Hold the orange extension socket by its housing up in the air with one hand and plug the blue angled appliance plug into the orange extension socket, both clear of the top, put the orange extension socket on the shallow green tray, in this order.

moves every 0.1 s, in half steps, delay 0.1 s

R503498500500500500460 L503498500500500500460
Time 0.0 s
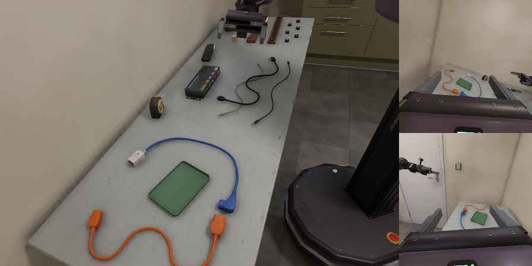C543 R523572421478507403403485521110e592518523 L559558282408507540536472589110e678572303

R502500496499500498460 L496504508500496497460
R503504488498502494460 L485512516501490492460
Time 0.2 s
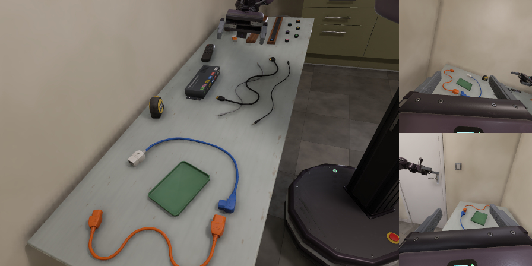C543 R523572421478507403403486521110e592518523 L559558282408508539536472589110e678572303

R503508480495504489500 L471522528502484486500
R506510474492506486500 L461530538503478480460
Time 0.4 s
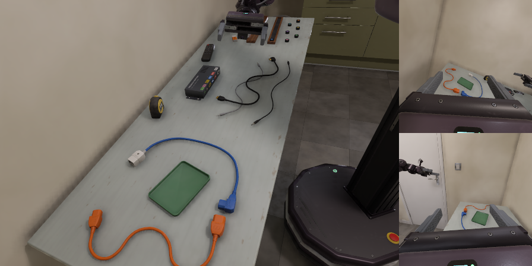C543 R523572419477507403403489522106e592519523 L557560284407511535530470590096e678573304

R505512469491506484460 L456538545505474476460
R504512468491506481460 L456540545505472476474
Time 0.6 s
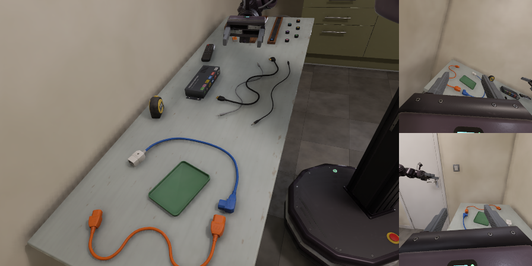C543 R523574416475505403403495525077e591522522 L552564289405518527520466592067e677575307

R504514468491506481472 L457540543505472476500
R506514468493506483500 L459540542505474476500
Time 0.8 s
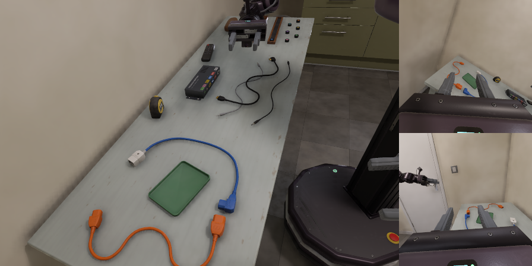C543 R523575412473503404404503527048e589525522 L546569294405527517506463593048e676577309

R506514468493506483500 L461542541505474476500
R504514468491508481500 L461544541504472475500
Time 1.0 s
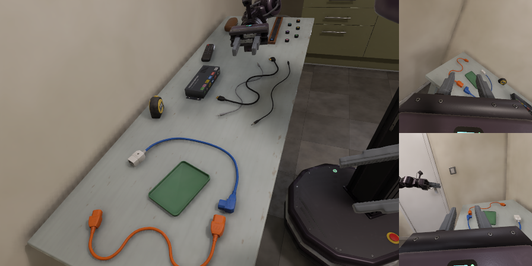C543 R524577409471502404405510529042e588528521 L541573298407535509494461592048e674579310

R504514468491508481500 L462546540504472475500e449526508
R505516469493506483500 L464546539505472476500e442528515
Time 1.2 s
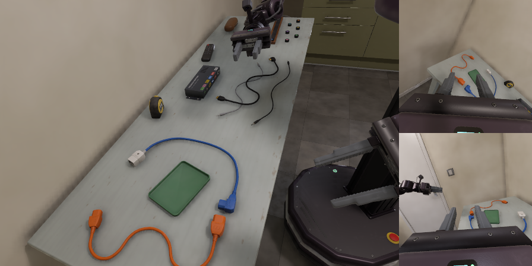C543 R524579405469501405407518531042e587532520 L537578303410544499481461590048e669581310

R506516471493506483500 L466546538505474476500e441526514
R506516471491506484500 L467548539502474476500e440518506
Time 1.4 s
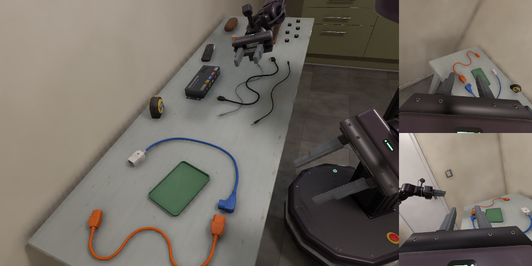C543 R524581402467500406409525532042e586536519 L532584307415551491468461586048e663584311

R505516469490506483500 L467548539502474476500e439508490
R503516470491506481500 L470550540505472476500
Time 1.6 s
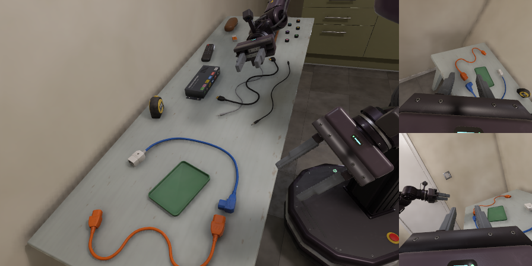C543 R525582399464499407411532533042e585539517 L528589312421559484456464582048e657586312

R505516469493506483500 L470552537505472476500
R505518469493506483500 L472554536504474475500
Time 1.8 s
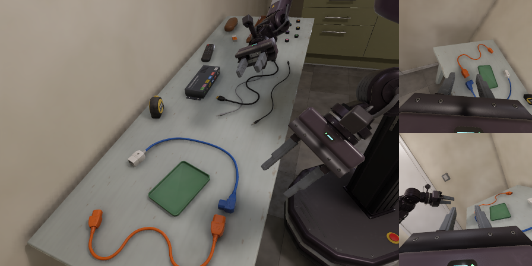C543 R525584395462499407415540534042e585543516 L524595316429567477444467576048e649586309

R506518471493506483500 L472554536504474475500
R504518472491506481500 L473552537505474476500
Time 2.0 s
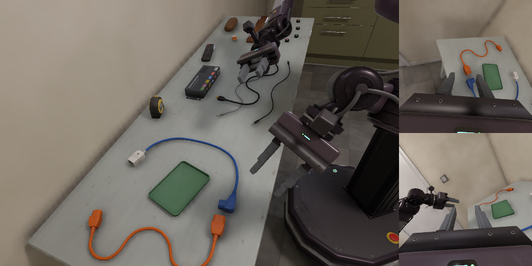C543 R525587392460499408418546535042e584547514 L521601320438573471434472569048e639584305

R503518473491506481500 L474552539505474476500
R504518472493506483500 L476552538505474476500
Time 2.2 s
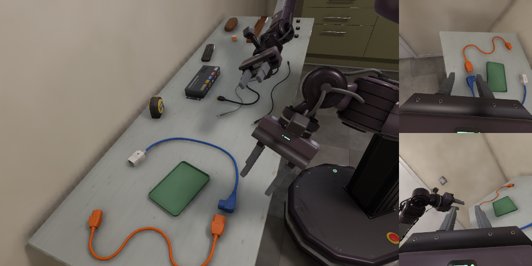C543 R525589389458498409423553535042e584551512 L518607324449579467425477562048e629583306

R506518474493508483500 L476554538505474476500
R506518474493508483500 L476556538505474476500
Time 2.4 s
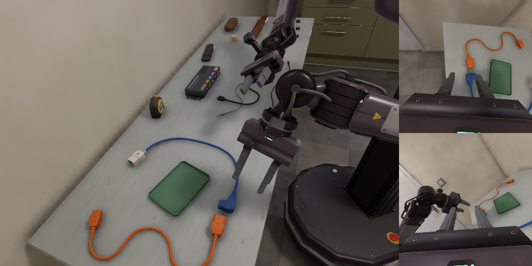C543 R525591386456499410427559535042e584555510 L514613328460584463417483553048e620583310

R504518475491506484500 L478552534505474479500
R504518475492504486500 L481546531506478481500
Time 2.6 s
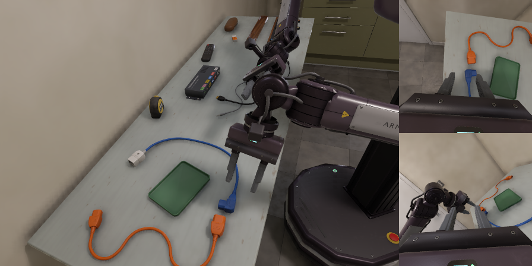C543 R525593383453499412433565535042e584558508 L511619332471588461411490544048e612582316

R505514479493504488500 L486538525504482485500
R505510486496504491500 L491528519502486489500
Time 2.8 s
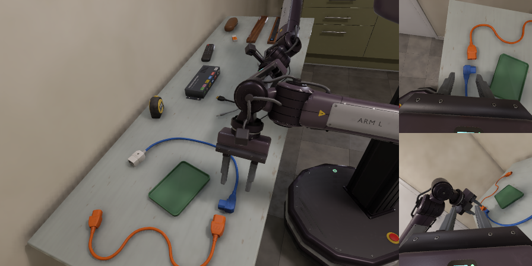C543 R526595380452499413437570534042e584562505 L509625335481590461407496536048e606581322

R504504492498502494500 L497516510501492492500
hold
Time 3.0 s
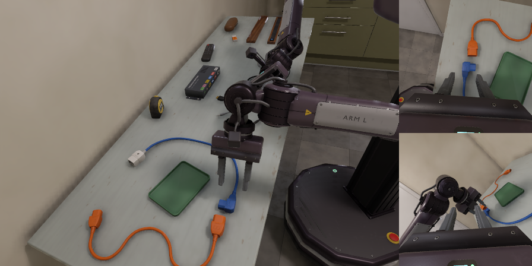C543 R526596379450499413440572534042e585564504 L508627337487591461405500532048e601580326

L502500499
R503498498
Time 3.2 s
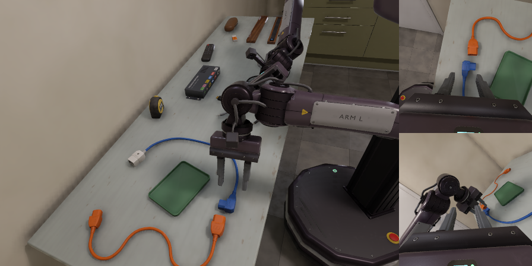C543 R526597379450499413440573534042e585564503 L508628337488591461405501531048e600579328

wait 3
R503498498 L503498498
L505498496
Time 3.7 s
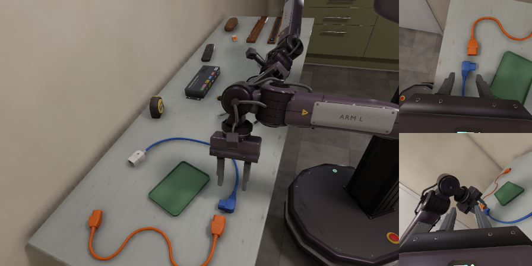C543 R526597379450499413440572534042e585564503 L508628337488591461405501531048e600579328

hold
hold
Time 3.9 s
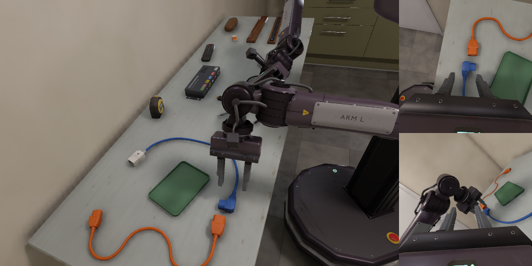C543 R526597379450499413440572534042e585564503 L508628337488591461405501531048e600579328

L502500499
L502514499
L502530496501500502492
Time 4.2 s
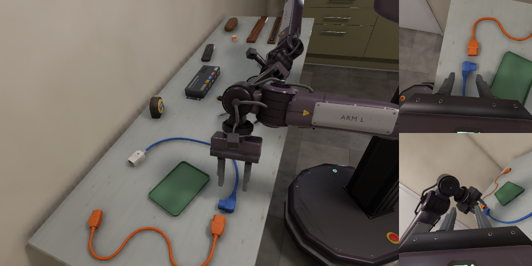C543 R526596379450499413440572534042e585564503 L508628337488591461405501531048e601579328

L504540495
L504540495500500500485
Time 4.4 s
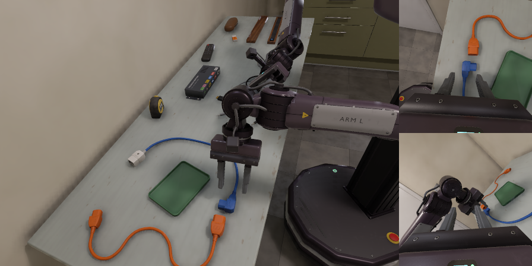C543 R526596379450499413440572534042e585564503 L508631337487591461405500531048e601580328

L500532497
L502522499
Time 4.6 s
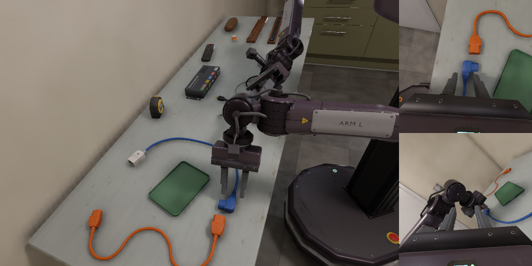C543 R526596379450499413440572534042e585564503 L508636336488591461405500531033e601580328

L503510498
L503502498
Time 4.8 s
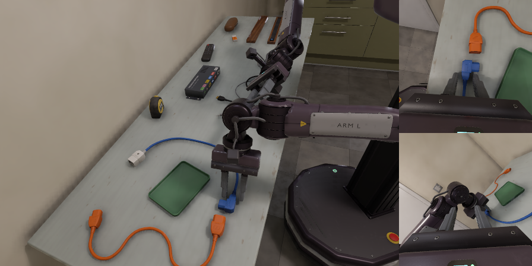C543 R526597379450499413440572534042e585564503 L508639336488591461405500531033e601580329

hold
L502500499501500502467
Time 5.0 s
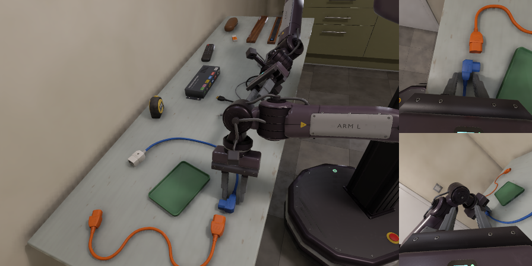C543 R526596379450499413440572534042e585564503 L508639336488591461405500531033e601580329

hold
hold
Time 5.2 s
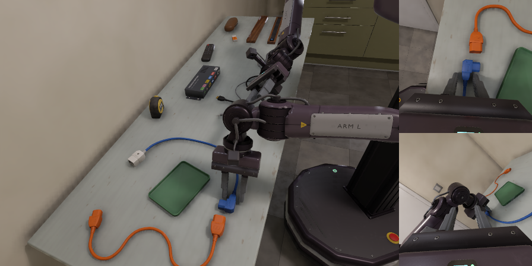C543 R526596379450499413440572534042e585564503 L508639336487591461405500531033e601580329

hold
hold
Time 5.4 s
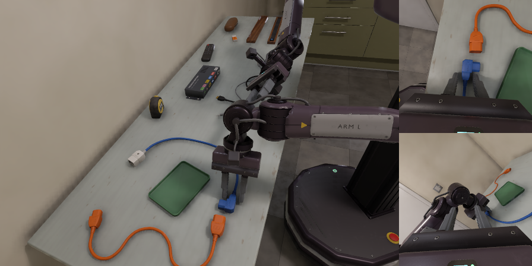C543 R526596379450499413440572534042e585564503 L508639336487591461405500531026e601580329

hold
hold
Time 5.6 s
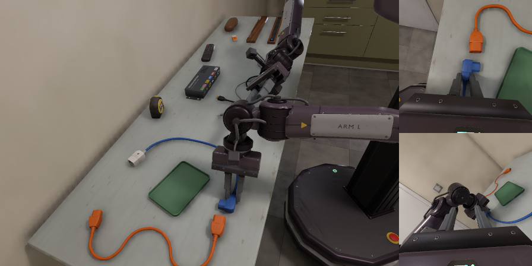C543 R526597379450499413440572534042e585564503 L508639336487591461405500531017e601580329

hold
R504504495498502497500 L503484500503494500500
R506510491497504492500 L504470502504486502500
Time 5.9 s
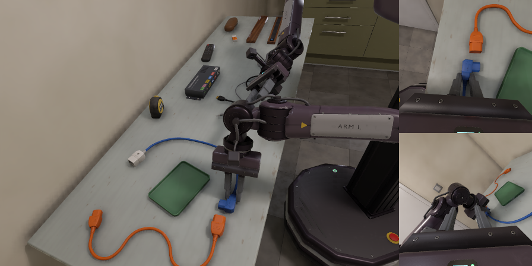C543 R526597379450499413440573534042e585564503 L508639336487591462405500531017e601580329

R507518485495504489500 L506460505507476502500
R506522481495504486500 L506456508511470502500
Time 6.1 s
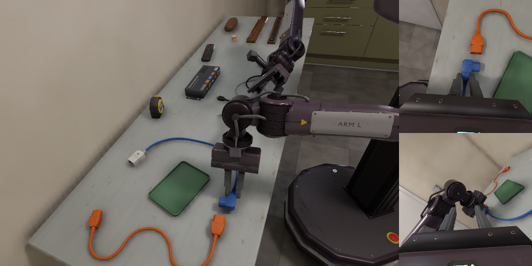C543 R526598378449500414443575533042e585565502 L508635336489592463403498524017e601580329

R503522478495504486500 L505456511511468502500
R501520477493504488500 L505460514510466503500
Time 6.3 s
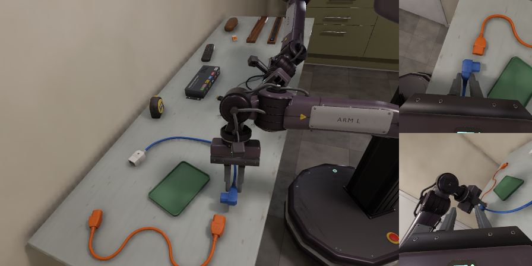C543 R527601376448500415448579532042e586568500 L509630338493594466401497512017e600580330

R499520478493504488500 L507466517511466502500
R499518478495504489500 L509468519511468502500
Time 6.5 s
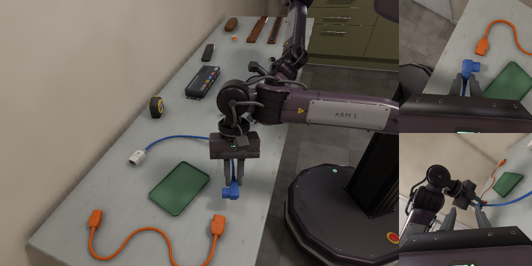C543 R526603373446501416452582531042e586571498 L509626339496595469400495499017e599579332

R498516477495504489500 L507470520510468503500
R497516475496504488500 L507472520511466505500
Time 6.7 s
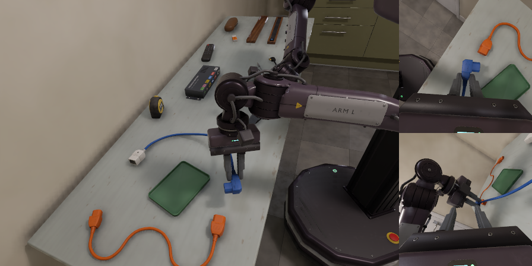C543 R526605371445501416456585530042e587573495 L510623341499596472401495487017e598579334

R497516475497504490500 L507476520512466503500
R497516475496504491500 L507478522511468502500
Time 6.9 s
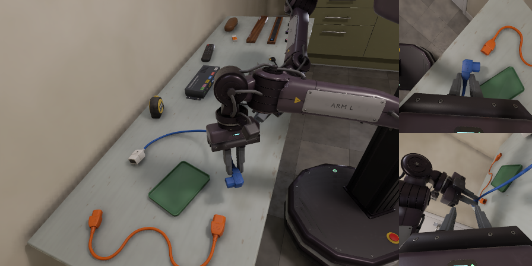C543 R525607368444502417461587529042e587575492 L510621344501597477404494473017e597578335

R497514475496504491500 L508480524511468502500
R495514476496504491500 L508482524511466502500
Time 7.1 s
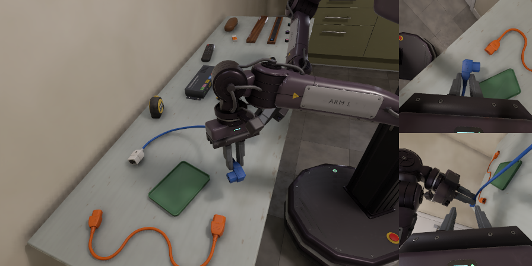C543 R525609365443503418465589528042e587578489 L511618346503598481408495462017e597578337

R494514475496504491500 L508482524512466503500
R494514475497502492500 L508482524510468503500
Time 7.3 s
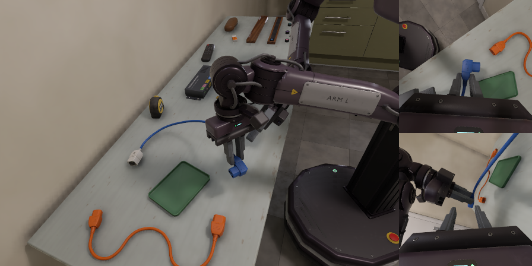C543 R524611363442503419468591527042e587580486 L511616349504599486414497450017e596578339

R493512478497502492500 L508486524510470503500
R495510479497502492500 L505488524510474503500
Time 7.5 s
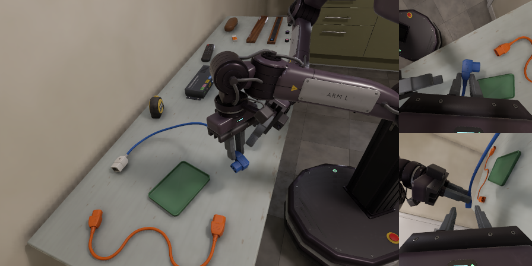C543 R523613360441504419471592526042e587581483 L512615352505599490420498440017e596578340

R497508485498502494500 L505490516508480501500
R497504490 L504492509506486501500
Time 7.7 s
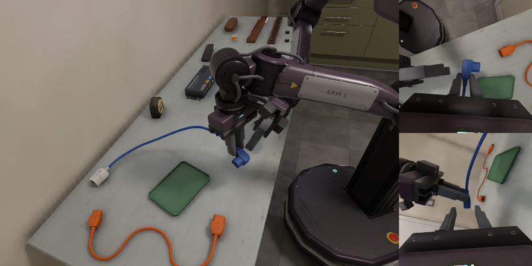C543 R522614358441505420474593525042e587582481 L512614355505600494426499432017e596578341

L504494505501492502500
L502498503
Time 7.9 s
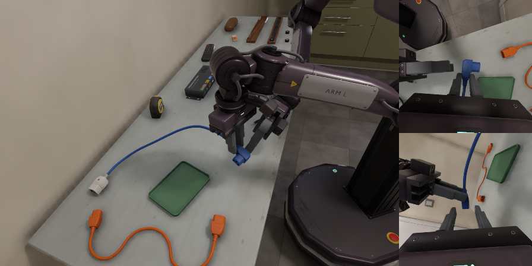C543 R521614357440505420475594525042e587583479 L512613355505600496430500429017e596578342

hold
R502500499
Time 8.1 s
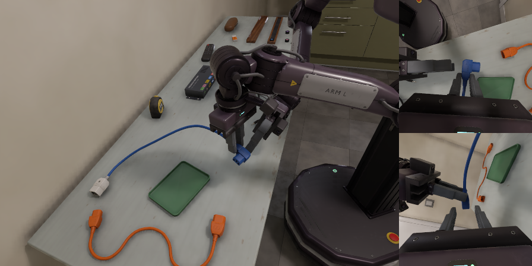C543 R521614357440505420475593525042e587583479 L512613356504600495430500428017e596578342

hold
R502498496
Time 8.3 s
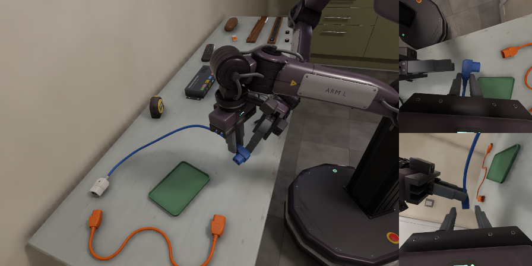C543 R521614357440505420475593525042e587583479 L512613356504600495430500429017e596578342

R495500489496502501500
R485502479493504500496
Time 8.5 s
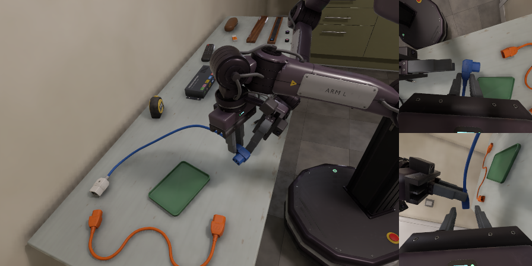C543 R521614356440505420475594525042e587583479 L512613356504600495430500429017e596578342

R480502473
R480500473499502498491
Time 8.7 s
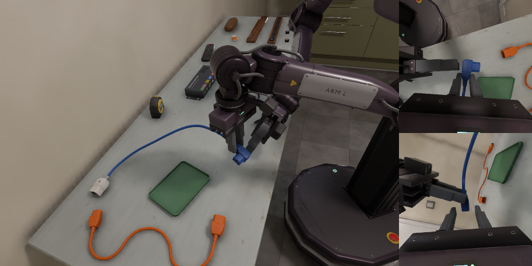C543 R519615354439503421475594522042e587585475 L512613356504600495430500429017e596578342

R486498478
R491498484
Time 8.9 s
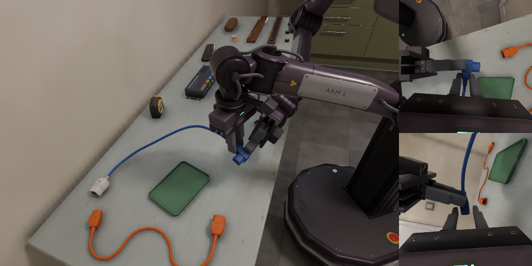C543 R517615351439503421476594522033e586585472 L512613356504600495430500429017e596578342

R497500492
hold
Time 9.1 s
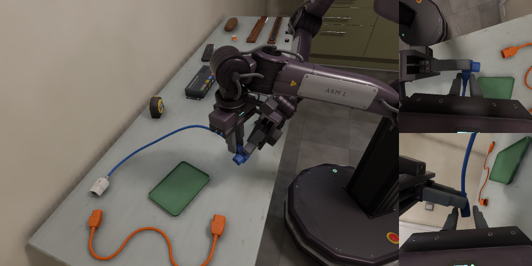C543 R515615350439503421476594522033e585586470 L512613356504600495430500429017e596578342

R502498499
R502498499500500500467
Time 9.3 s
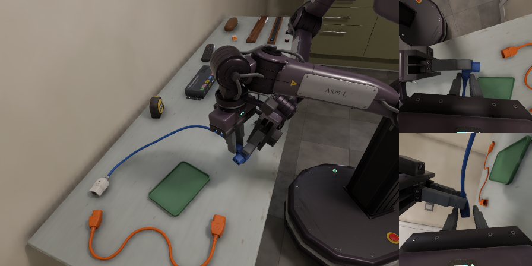C543 R515615349439503421476594522033e585586470 L512613356504600495430500429017e596578342

hold
hold
hold
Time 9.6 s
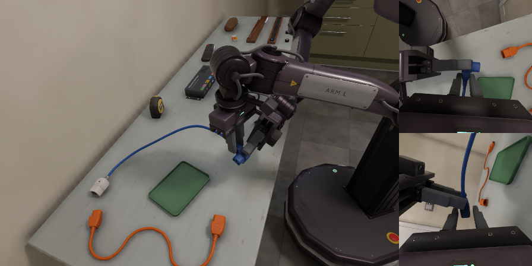C543 R515615349439503421476595522033e585586470 L512613356504600495430500429017e596578342

hold
hold
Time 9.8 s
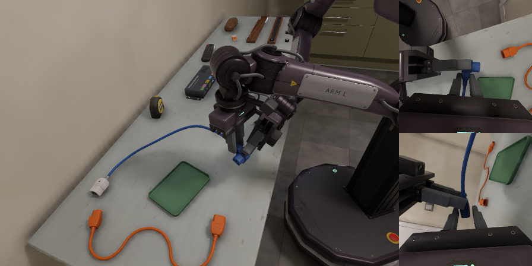C543 R515615349439503421476595522023e585586470 L512613356504600495430500429017e596578342

hold
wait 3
R503500500
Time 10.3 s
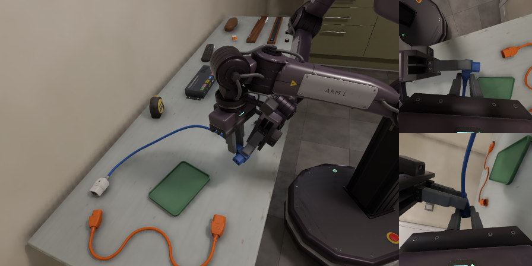C543 R515615349439503421476595522020e585586470 L512613356504600495430500429017e596578342

hold
hold
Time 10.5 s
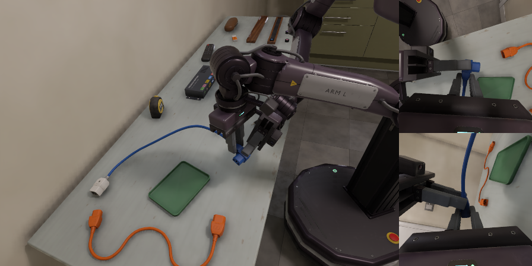C543 R515615349439503421476595522020e585586470 L512613356504600495430500429017e596578342

hold
L502496499500500500515
hold
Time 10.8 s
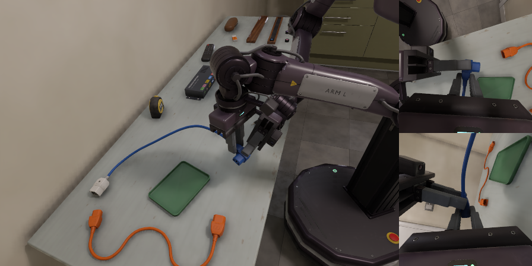C543 R515615349439503421476595522020e585586470 L512614356504600496430500429017e596578342

hold
hold
hold
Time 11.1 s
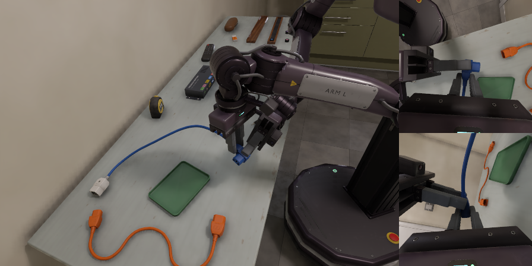C543 R515615349439503421476595522020e585586470 L512613356504600496430500429020e596578342

L504498499
R503496500 L503488498500502500500
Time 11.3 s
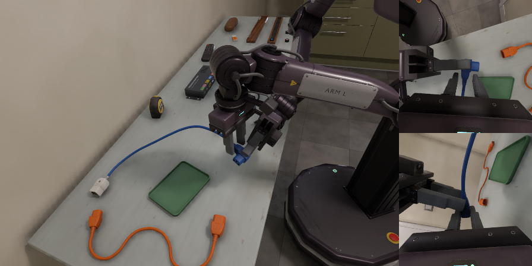C543 R515615349439503421476595522020e585586470 L512613356504600495430500429032e596578342

L500468493500504500500
L495456479496512498500
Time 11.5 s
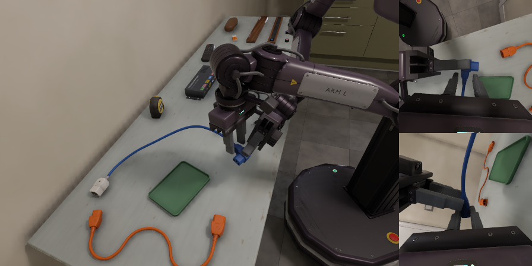C543 R516615350439503421476595522020e585586470 L512611355504600495429500429032e596578342

L489456461490522497500
L483466450488530497500
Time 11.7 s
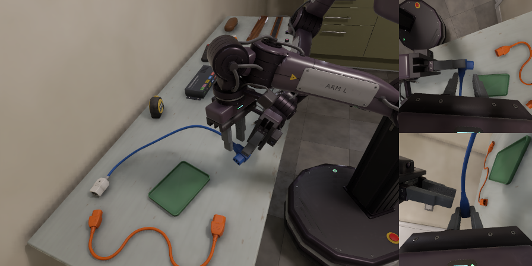C543 R516615350439503421476595522020e585586470 L511606352505600493425499434032e594576340

L483482446488532497500
L485494446488532497513
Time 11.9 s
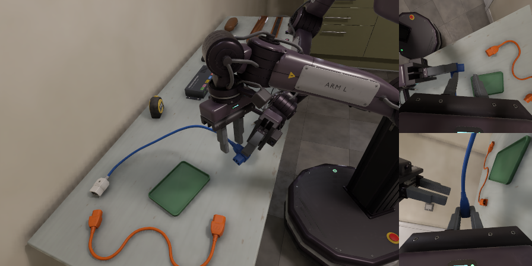C543 R516615350439503421476595522020e585586470 L509603347505599488418497443032e592574338

L487500448486532498500
L486508451486532498526
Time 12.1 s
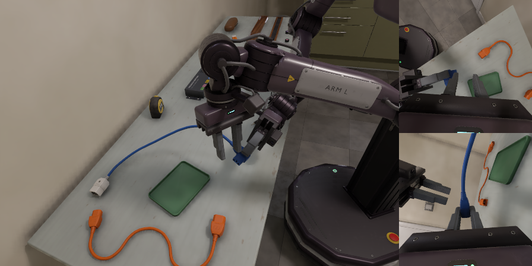C543 R515615349439503421476595522020e585586470 L507603341504598482411496454032e591573336

L486512453488532497500
L486516453488532497500
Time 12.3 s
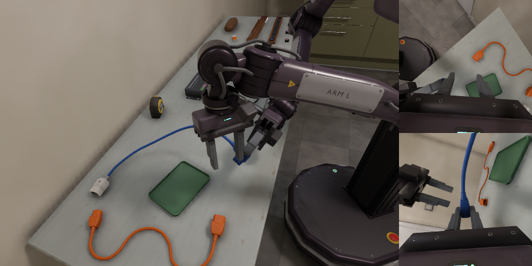C543 R516615349439503421476595522020e585586470 L505604335503597477406495466056e590572333

L487520455486532498500
L488526457486532498500
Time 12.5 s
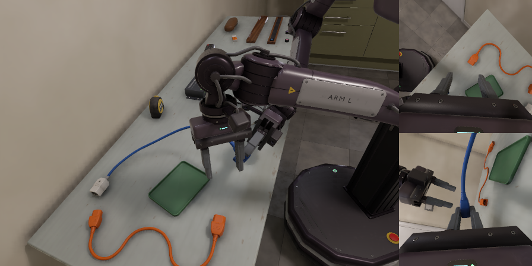C543 R516615349439503421476595522020e585586470 L503606330501596472403495478058e590572331

L489532461488532497500
L488536464488532497500
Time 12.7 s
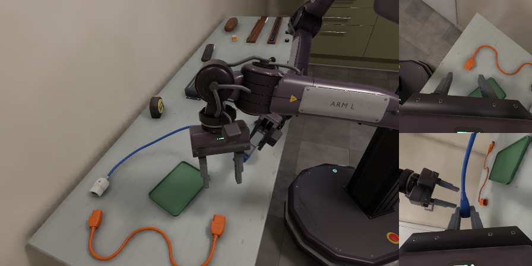C543 R516615349439503421476595522020e585586470 L502610326499594467401495491058e591572329

L489542468488532497500
L493546473489530498500
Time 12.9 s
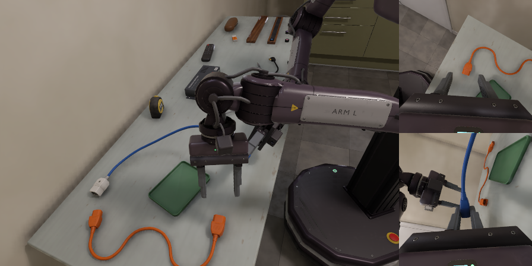C543 R516615349439503421476595522020e585586470 L500614322496593463400497503058e591572327

L495548479490528500500
L497544485490524500500
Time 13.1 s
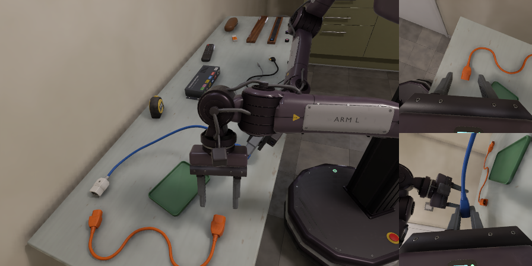C543 R516615349439503421476595522020e585586470 L499620319492591459401498515058e593572325

L500536493492518499500
L500524497496510498500
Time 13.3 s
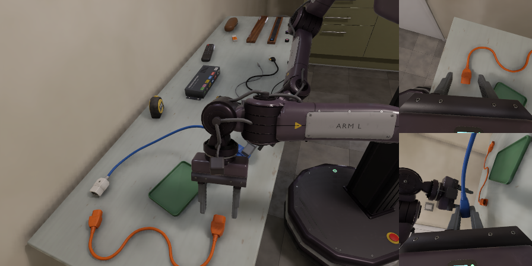C543 R516615349439503421476595522020e585586470 L498625318489590457403499523058e594573324

L502510499
hold
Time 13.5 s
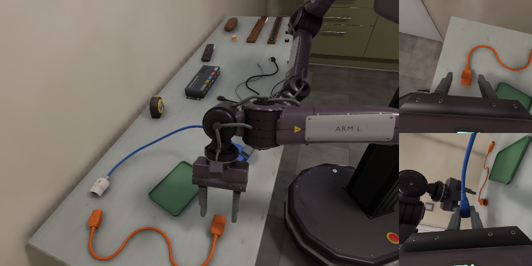C543 R516615349439503421476595522020e585586470 L498627317489589456403501526058e594573323

hold
hold
L503498500
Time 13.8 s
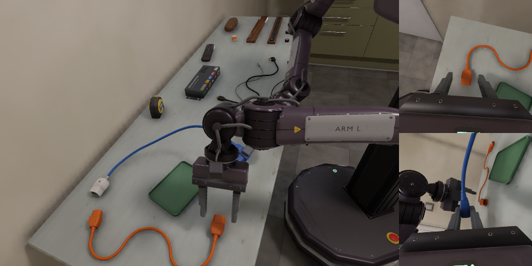C543 R516615349439503421476595522020e585586470 L498627317489589456403500526058e594573324

hold
L502498503
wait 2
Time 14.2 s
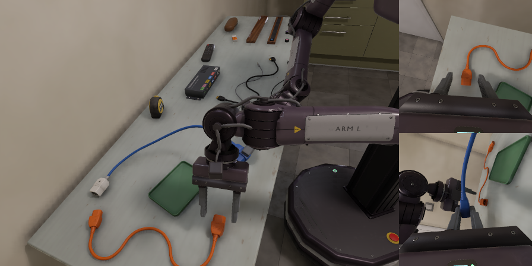C543 R516615349439503421476595522020e585586470 L498627317489589456403500526058e594573324

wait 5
L503500500
L502508499
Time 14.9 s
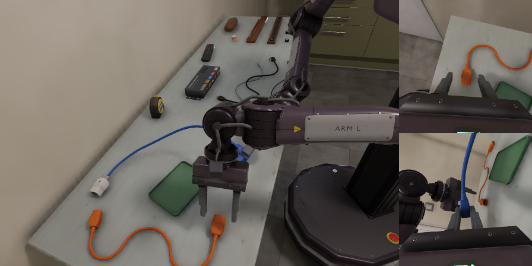C543 R516615349439503421476595522020e585586470 L498627318489589456403500526058e594573324

L499520498500500503500
L498528497e495500514
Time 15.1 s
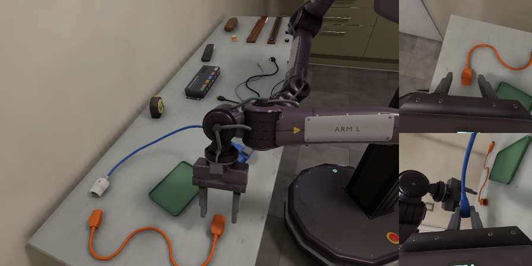C543 R516615349439503421476595522020e585586470 L498629317489589456403500526058e594573324

L498532497500500500492e492498516
L499532498500502500500e489496513
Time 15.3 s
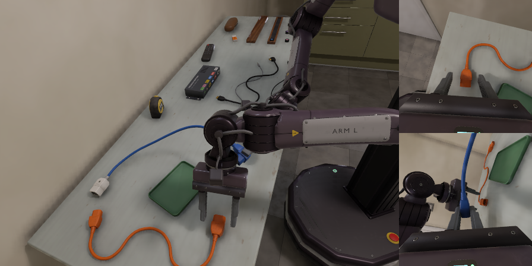C543 R516615349439503421476595522020e585586470 L498632317488589456403500526058e594573325

L500528500498502501485
L502522499
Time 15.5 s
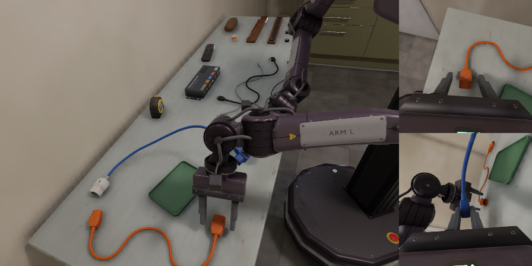C543 R516615349439503421476595522020e585586470 L497636317488589456404500526058e593573326

L502514499501500502500
L501506502
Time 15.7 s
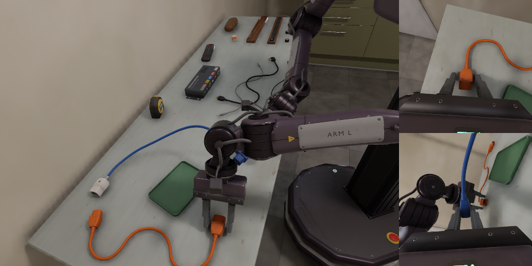C543 R516615349439503421476595522020e585586470 L497639316488589456404500526043e592573326

hold
L503498500
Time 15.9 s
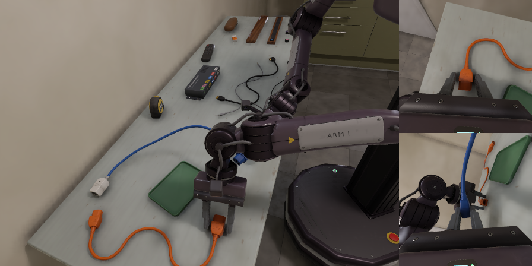C543 R516615349439503421476595522020e585586470 L497639317487589456404499526043e592573327

L503498500500500500460
L503498500500500500460
L503498500500500500460
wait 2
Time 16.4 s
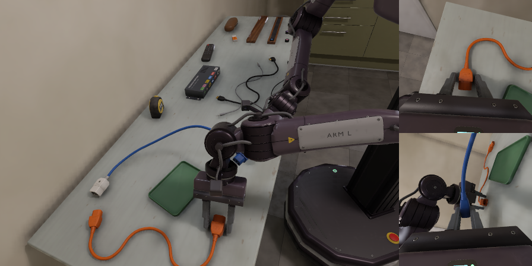C543 R516615349439503421476595522020e585586470 L497639317487589456404499526043e592573327

L503496500500500500464
hold
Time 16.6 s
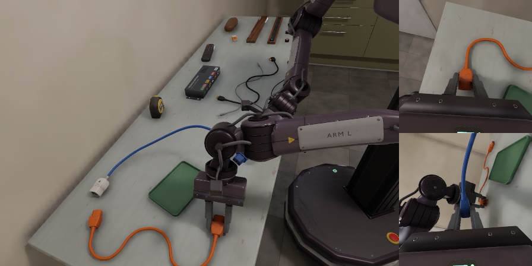C543 R516615349439503421476595522020e585586470 L497639317487589456404499526030e592573327

hold
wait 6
L502476503501504502500
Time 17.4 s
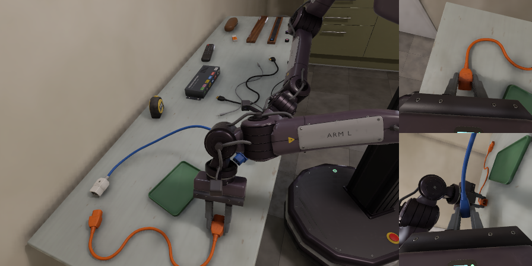C543 R516615349439503421476595522020e585586470 L497639317488589456404499526030e592573327

R501498502501498502500 L503454510502508506500
R503498500 L508436524505516511500
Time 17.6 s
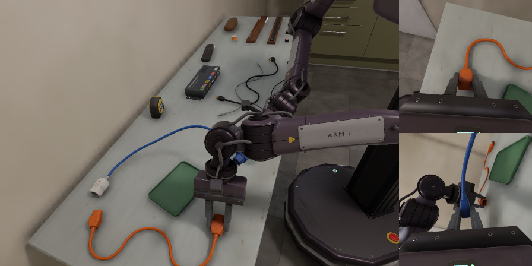C543 R515615349439503421476595522020e585586470 L497637317487589457404499528030e593573326

L514428539509524516500
R504496499503500500500 L519436546510528517500
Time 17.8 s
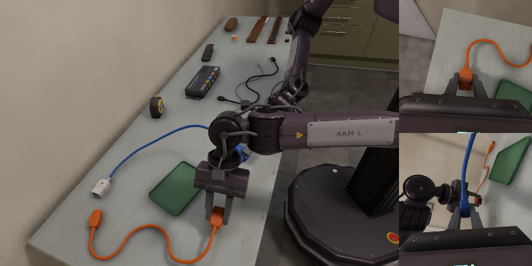C543 R515615349439503421476594522020e585586470 L498629321478589461407493535030e601578322

L519452550510530517500
L519464553510530517500
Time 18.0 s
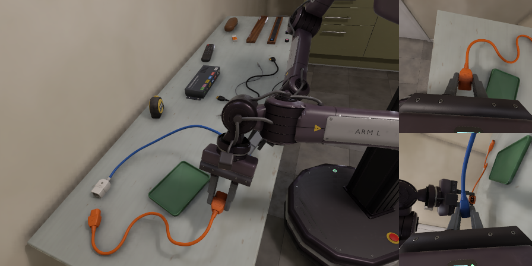C543 R516615349439504421476594523020e585585470 L500622326468589467412485545030e607582321

R500500503501498502500 L521470552510528517500
R501498502 L520478547510526517500
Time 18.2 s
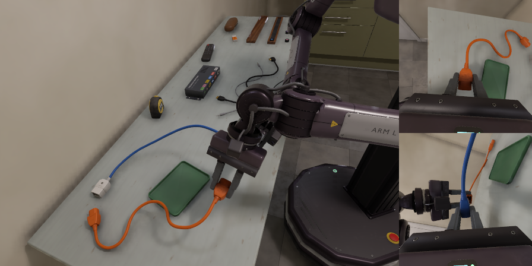C543 R516615349439504421476594524020e585585470 L501619330461588473417479552030e610583322

L518486541509524516500
R503498500503500500500 L514492529507520512500
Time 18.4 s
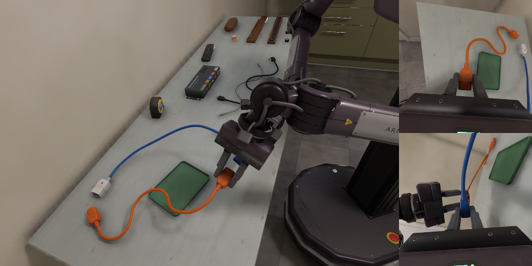C543 R516615349440504420475594524020e585585471 L503617336453586481424472559030e615586322

L511494519505514506500
L507496510502508503500
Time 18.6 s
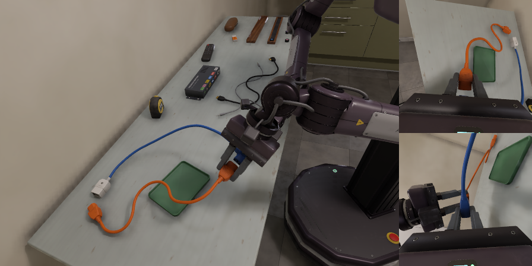C543 R516615349440505420475594525020e584585471 L505616339447584487431467564030e619588323

L504498505
L503500500
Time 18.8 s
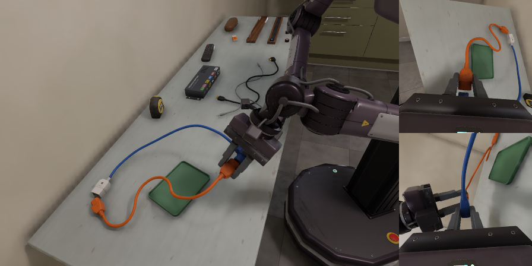C543 R516615349440505420475594525020e584585471 L505615340446584490433465566030e621588324

hold
hold
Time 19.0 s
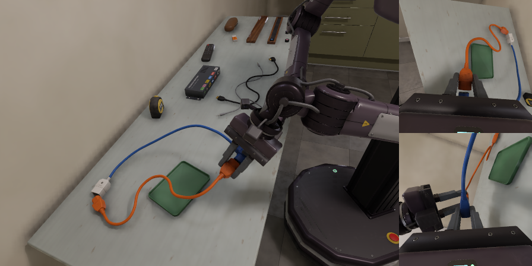C543 R516615349440505420475594525020e584585471 L506616340446584490433465566030e621588324

hold
hold
R501496502
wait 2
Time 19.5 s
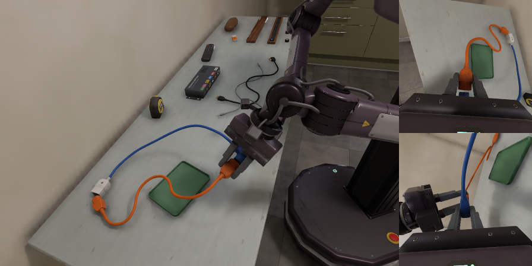C543 R516615349440505420475594525020e584585471 L506616340446584490433465566030e621588324

R503498500
hold
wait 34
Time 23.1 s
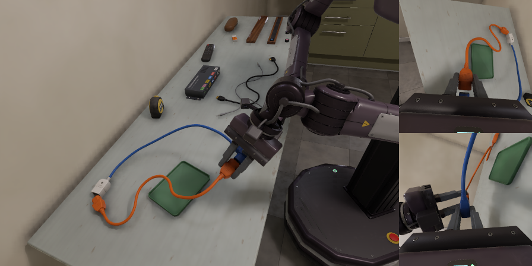C543 R516615350440505420475594525020e584585471 L506616340446584490433465566030e621588324

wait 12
R499498498499502498500
R496498495
R496498495499502498500
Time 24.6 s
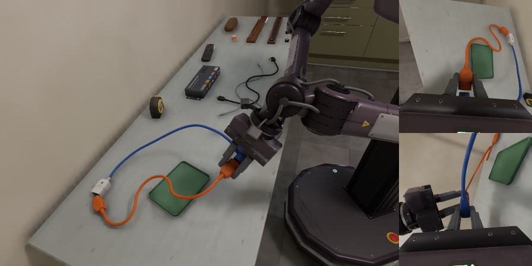C543 R516615349439505421476594525020e584585471 L506616340446584489433465566030e621588324

R496498495
R495498494
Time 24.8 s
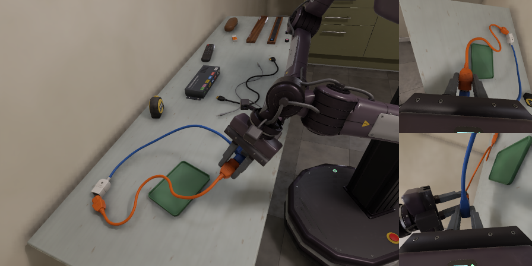C543 R515615349439505421477594524020e584585470 L506616340446584490433465566030e621588324

R494498492
R493500490
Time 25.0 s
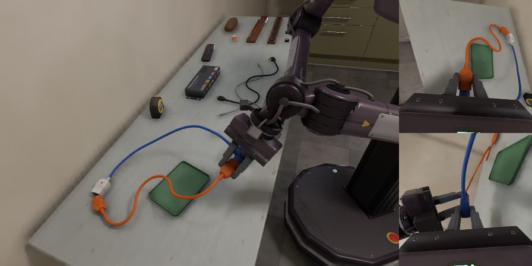C543 R514615348439505421477594524020e584585469 L506616340446584489433465566030e621588324

R493500490
R490498490
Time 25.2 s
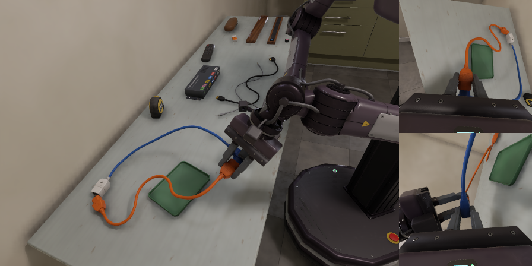C543 R513615347439505421477594524020e584586468 L506616340446584489433465566030e621588324

R489498488 L505498504
R489498488 L509496509
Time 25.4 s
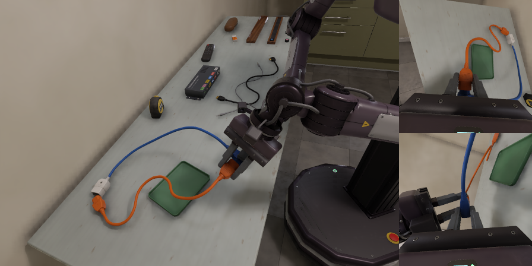C543 R512615346439505421477594524020e583586466 L505616340446583489433465566030e621588324

R487498489500500503500 L512496513
R485498489 L513496518
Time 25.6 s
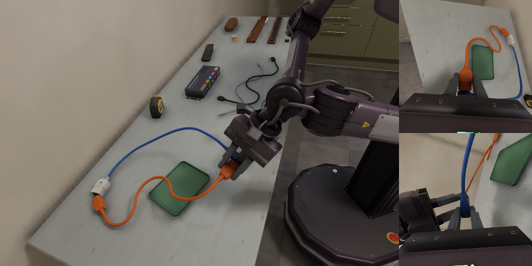C543 R512615345439505421477594524020e583586465 L505616339446583489433465565030e621588323

R483498487 L514498519
R485498486 L516498518
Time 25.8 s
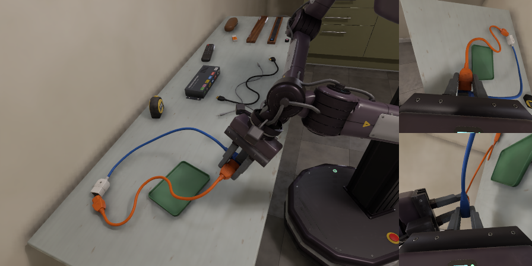C543 R511615344439504421475594523020e582586465 L505616340445583488433465565030e621588323

R483496487500502500500 L518496521
R482496489
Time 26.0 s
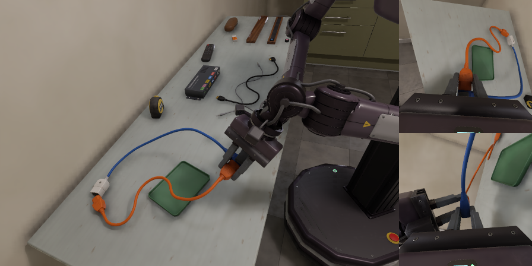C543 R511615344440504420475594523020e582586464 L506616339445583488433465565030e621588322

hold
hold
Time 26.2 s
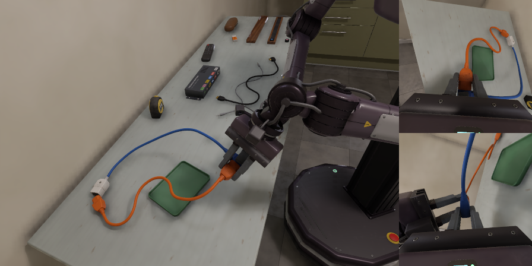C543 R511615344440504420475594523020e582586464 L506616339445582487433465565030e621588321

R486496495 L513496521
R493496500502502499500 L509496519
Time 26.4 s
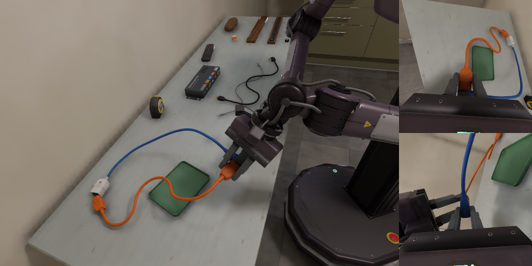C543 R511615344440504420475594523020e582586464 L506616339445582487433465565030e621588321

R500496503502502499500e491496501 L505496511
R505496506502502499500 L504498505
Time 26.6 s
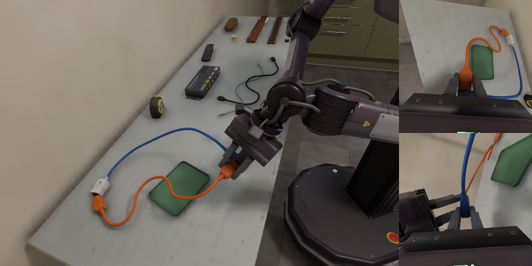C543 R511615345439505421476594524020e582586465 L505616340445583488433465566030e621588322

R509498509
R510498507
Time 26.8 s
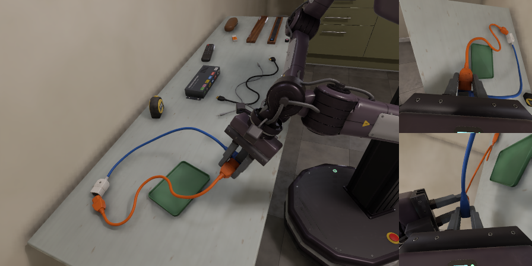C543 R512615345439506421477594525020e582585466 L506616340446584490433465566030e621588324

hold
R506498505
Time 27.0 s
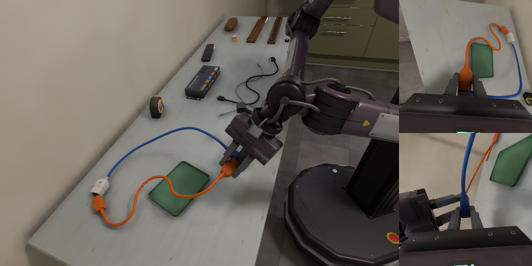C543 R512615346439506421477594525020e582585466 L506616341446584490433465566030e621589324

R506498505
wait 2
R503498500
R500498497500500500511
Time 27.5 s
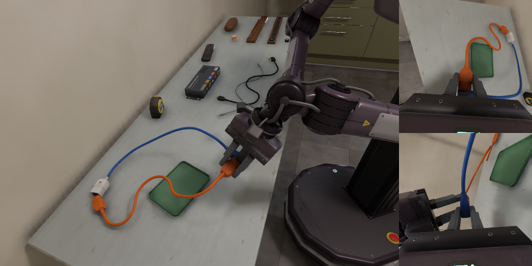C543 R512615346439506421477594525020e582585466 L506616341446584490433465566030e621589324

R499498498
hold
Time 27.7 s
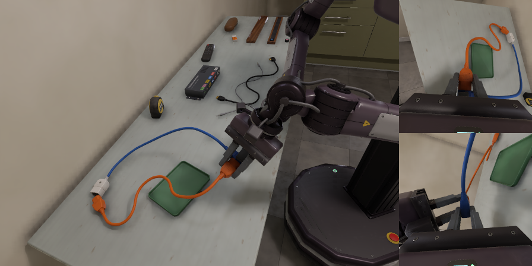C543 R512615345439506421477594525020e582585466 L506616340446584490433465566030e621589324

R501498502
hold
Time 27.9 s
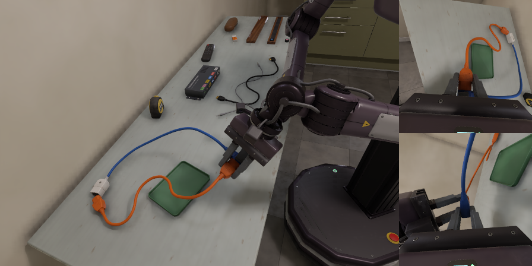C543 R511615345439506421477594525025e582585466 L506616340446584490433465566030e621589324

hold
R505498504
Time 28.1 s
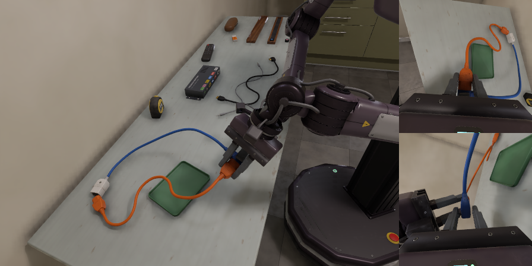C543 R511615345439506421477594525031e582585466 L506616340446584489433465566030e621589324

R515498517
R529496533505500496500 L498498501501498502500
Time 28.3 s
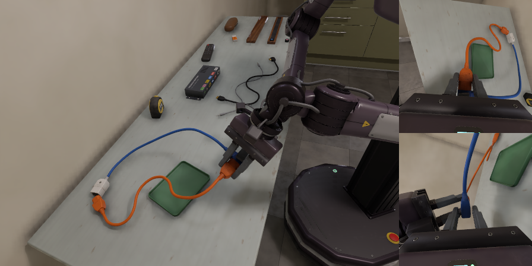C543 R512615345439506421477594525031e582585466 L506616340446584489433465566030e621589324

R543492553513500491500 L491498504499494498500
R553490565519502486500 L477498509495490496500
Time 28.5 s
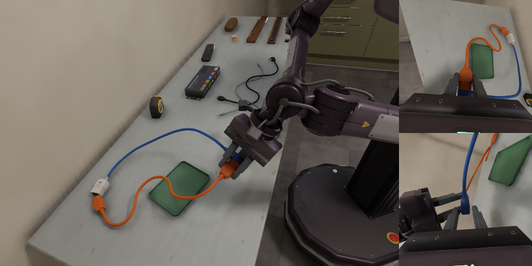C543 R514615349439508421478594526031e583585470 L505616340446584489433465565030e621588324

R553490563524502482500 L456502515494486495500
R546490553526502481500 L441510518492482493500
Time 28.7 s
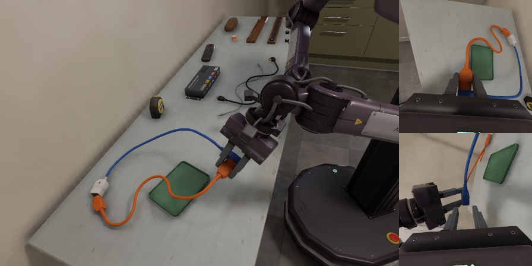C543 R520614356439517423483593533031e585582479 L503616341448584486430467563030e617587323

R537490544526504478500 L431518521492482493500
R534492540526504478514 L425526523494482495500
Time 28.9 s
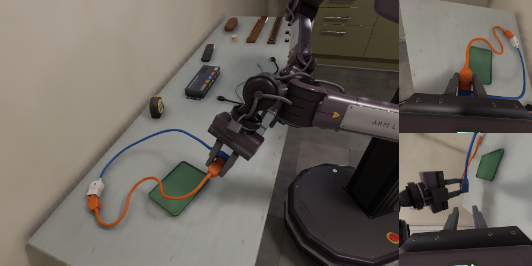C543 R525612362440529425490590543031e586579486 L496617343452585480425471559030e607583324

R534490537527502480500 L428536523495486496500
R533490535526502481529 L437544522496490498500
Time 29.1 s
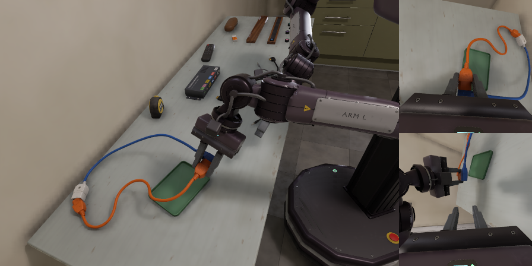C543 R529612366442541430499586551031e586576491 L488621345456586475420475555030e597577328

R532490534525502479500 L455550516499494498500
R532490531526502478500 L471550511500496500500
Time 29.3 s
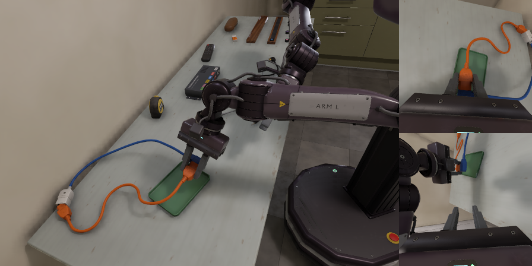C543 R532611371445552435505580560032e585574493 L480626348459586471417478552030e589571334

R527490527524502482500 L486542505
R523492521521502485500 L497532502500500500500
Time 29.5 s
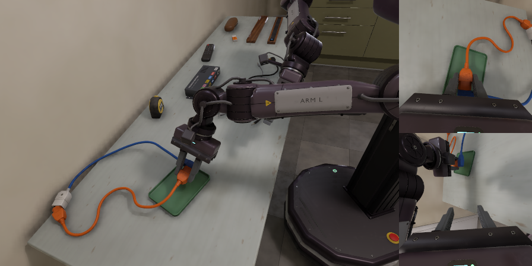C543 R536610374449562441512573567059e584572495 L476632349460586470416479551030e584566340

R518494514516502488500 L503520500
R513496511511502492500 L503510500500500500518
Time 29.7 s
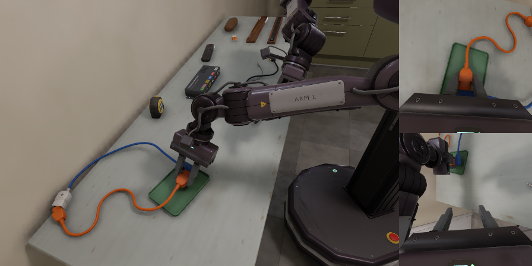C543 R538609377452570447516567573060e583573494 L475636349460586470416479550030e582564342

R508498504
L504498499
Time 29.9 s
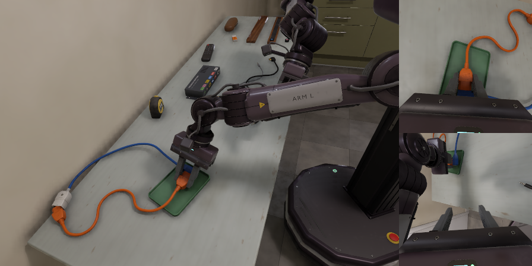C543 R539608379454573450519563575060e583574492 L475637349460587470416479551030e581563344

hold
hold
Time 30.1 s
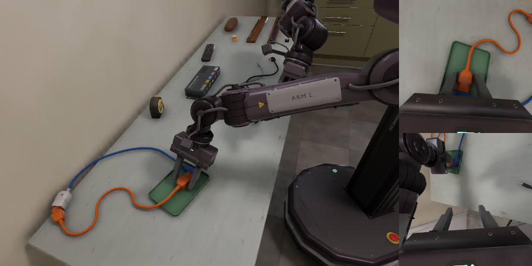C543 R539608379454574451519563576060e584575491 L475637349460586470416479551047e581563344

hold
hold
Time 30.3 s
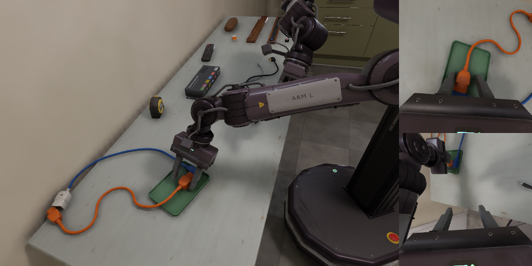C543 R539608379454574451520563576060e584575491 L475637349460586470416479551048e581563344

hold
R503500498 L508496497
hold
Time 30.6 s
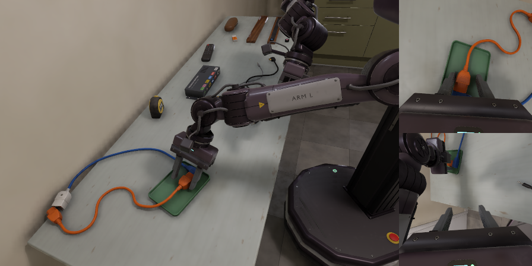C543 R539608379454574451520563576060e584575491 L475637349460587470416479551048e581563344

hold
hold
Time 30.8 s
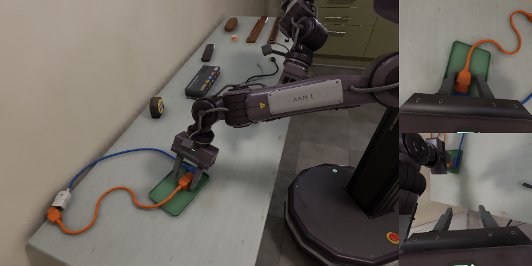C543 R539608378454574451520563576060e584575491 L475637349460587470416479551048e582564343

hold
L504484499
L508468501501500502506
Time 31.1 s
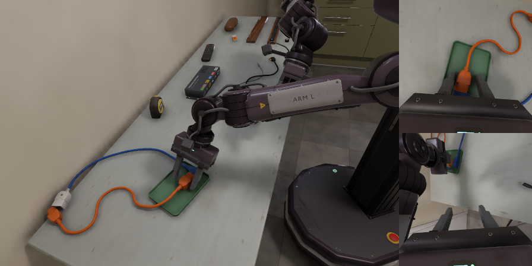C543 R539608378454574451520563576060e584575491 L475637349460587470416479551048e582564343

L514452502504502502500e517524480
L518440504506504501518
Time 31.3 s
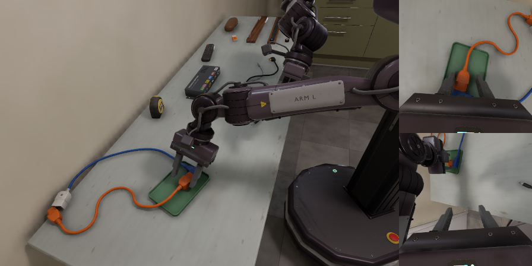C543 R539609379454574451520563576060e584575491 L476634350460586470416478550048e583565341

L523426508508506501500
L528416512512506503500
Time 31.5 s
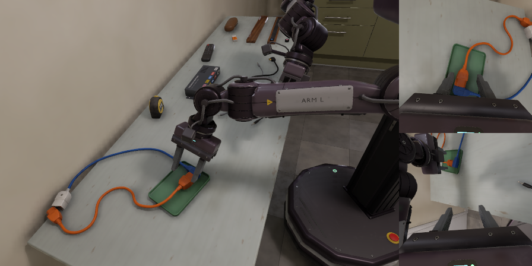C543 R539608378454574451519563576060e584575491 L477628350459587473417477551059e586569338

L534418512515508504500
L533428511516510505500
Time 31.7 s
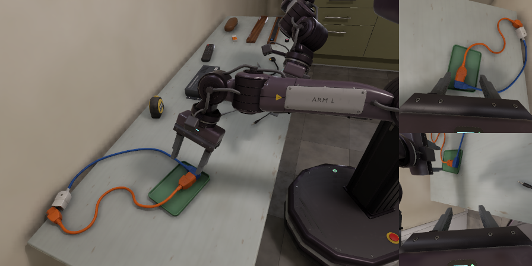C543 R539609378454574451519563576060e584575491 L480618352457587478419473552066e590572335

L529444509515508504500
L522462506511506502500
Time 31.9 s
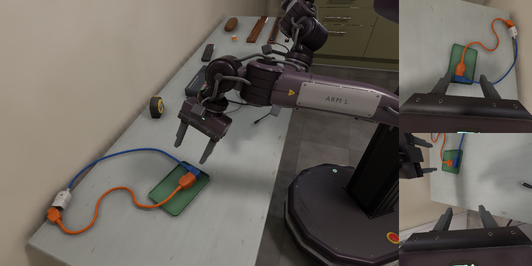C543 R539608378454574451519563576060e584575491 L484610353454588485422468554066e595576334

L511480505
hold
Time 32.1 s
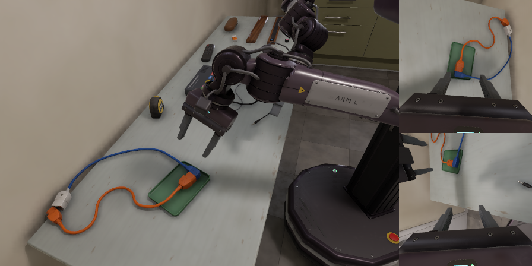C543 R539608378454574451519563576060e584575491 L486606354453588490423465554066e597578336

L502498499
hold
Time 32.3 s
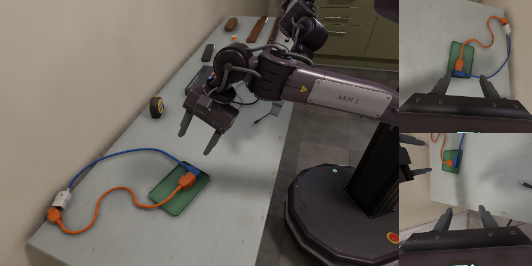C543 R539609378454574451519563576060e584575491 L486605354453588490423465554066e597578336

hold
hold
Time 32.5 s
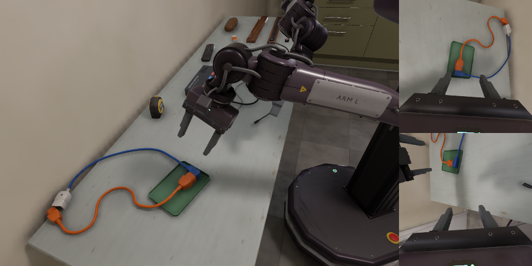C543 R539609378454574451520563576060e584575491 L486605354453588490423465554066e597578336

L502498499
hold
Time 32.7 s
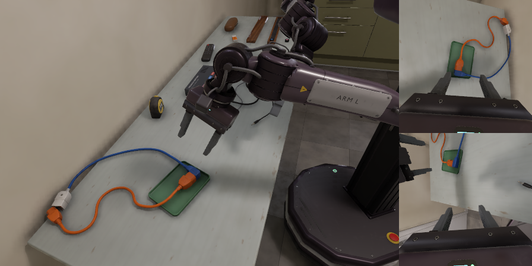C543 R539608378454574451519563576060e584575491 L486605354453588490423465554066e597578336

hold
hold
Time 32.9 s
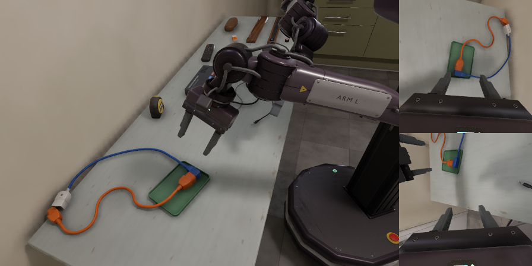C543 R539608378454574451519563576060e584575491 L486605354453588490423465554066e597578336

hold
hold
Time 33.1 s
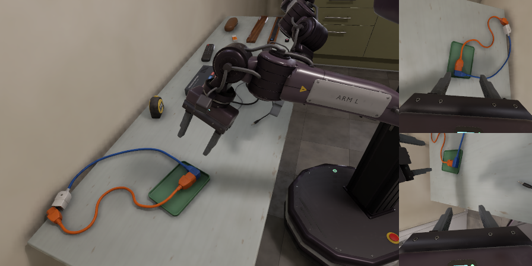C543 R539609378454574451520563576060e584575491 L486605354453588490423465554066e597578336

done
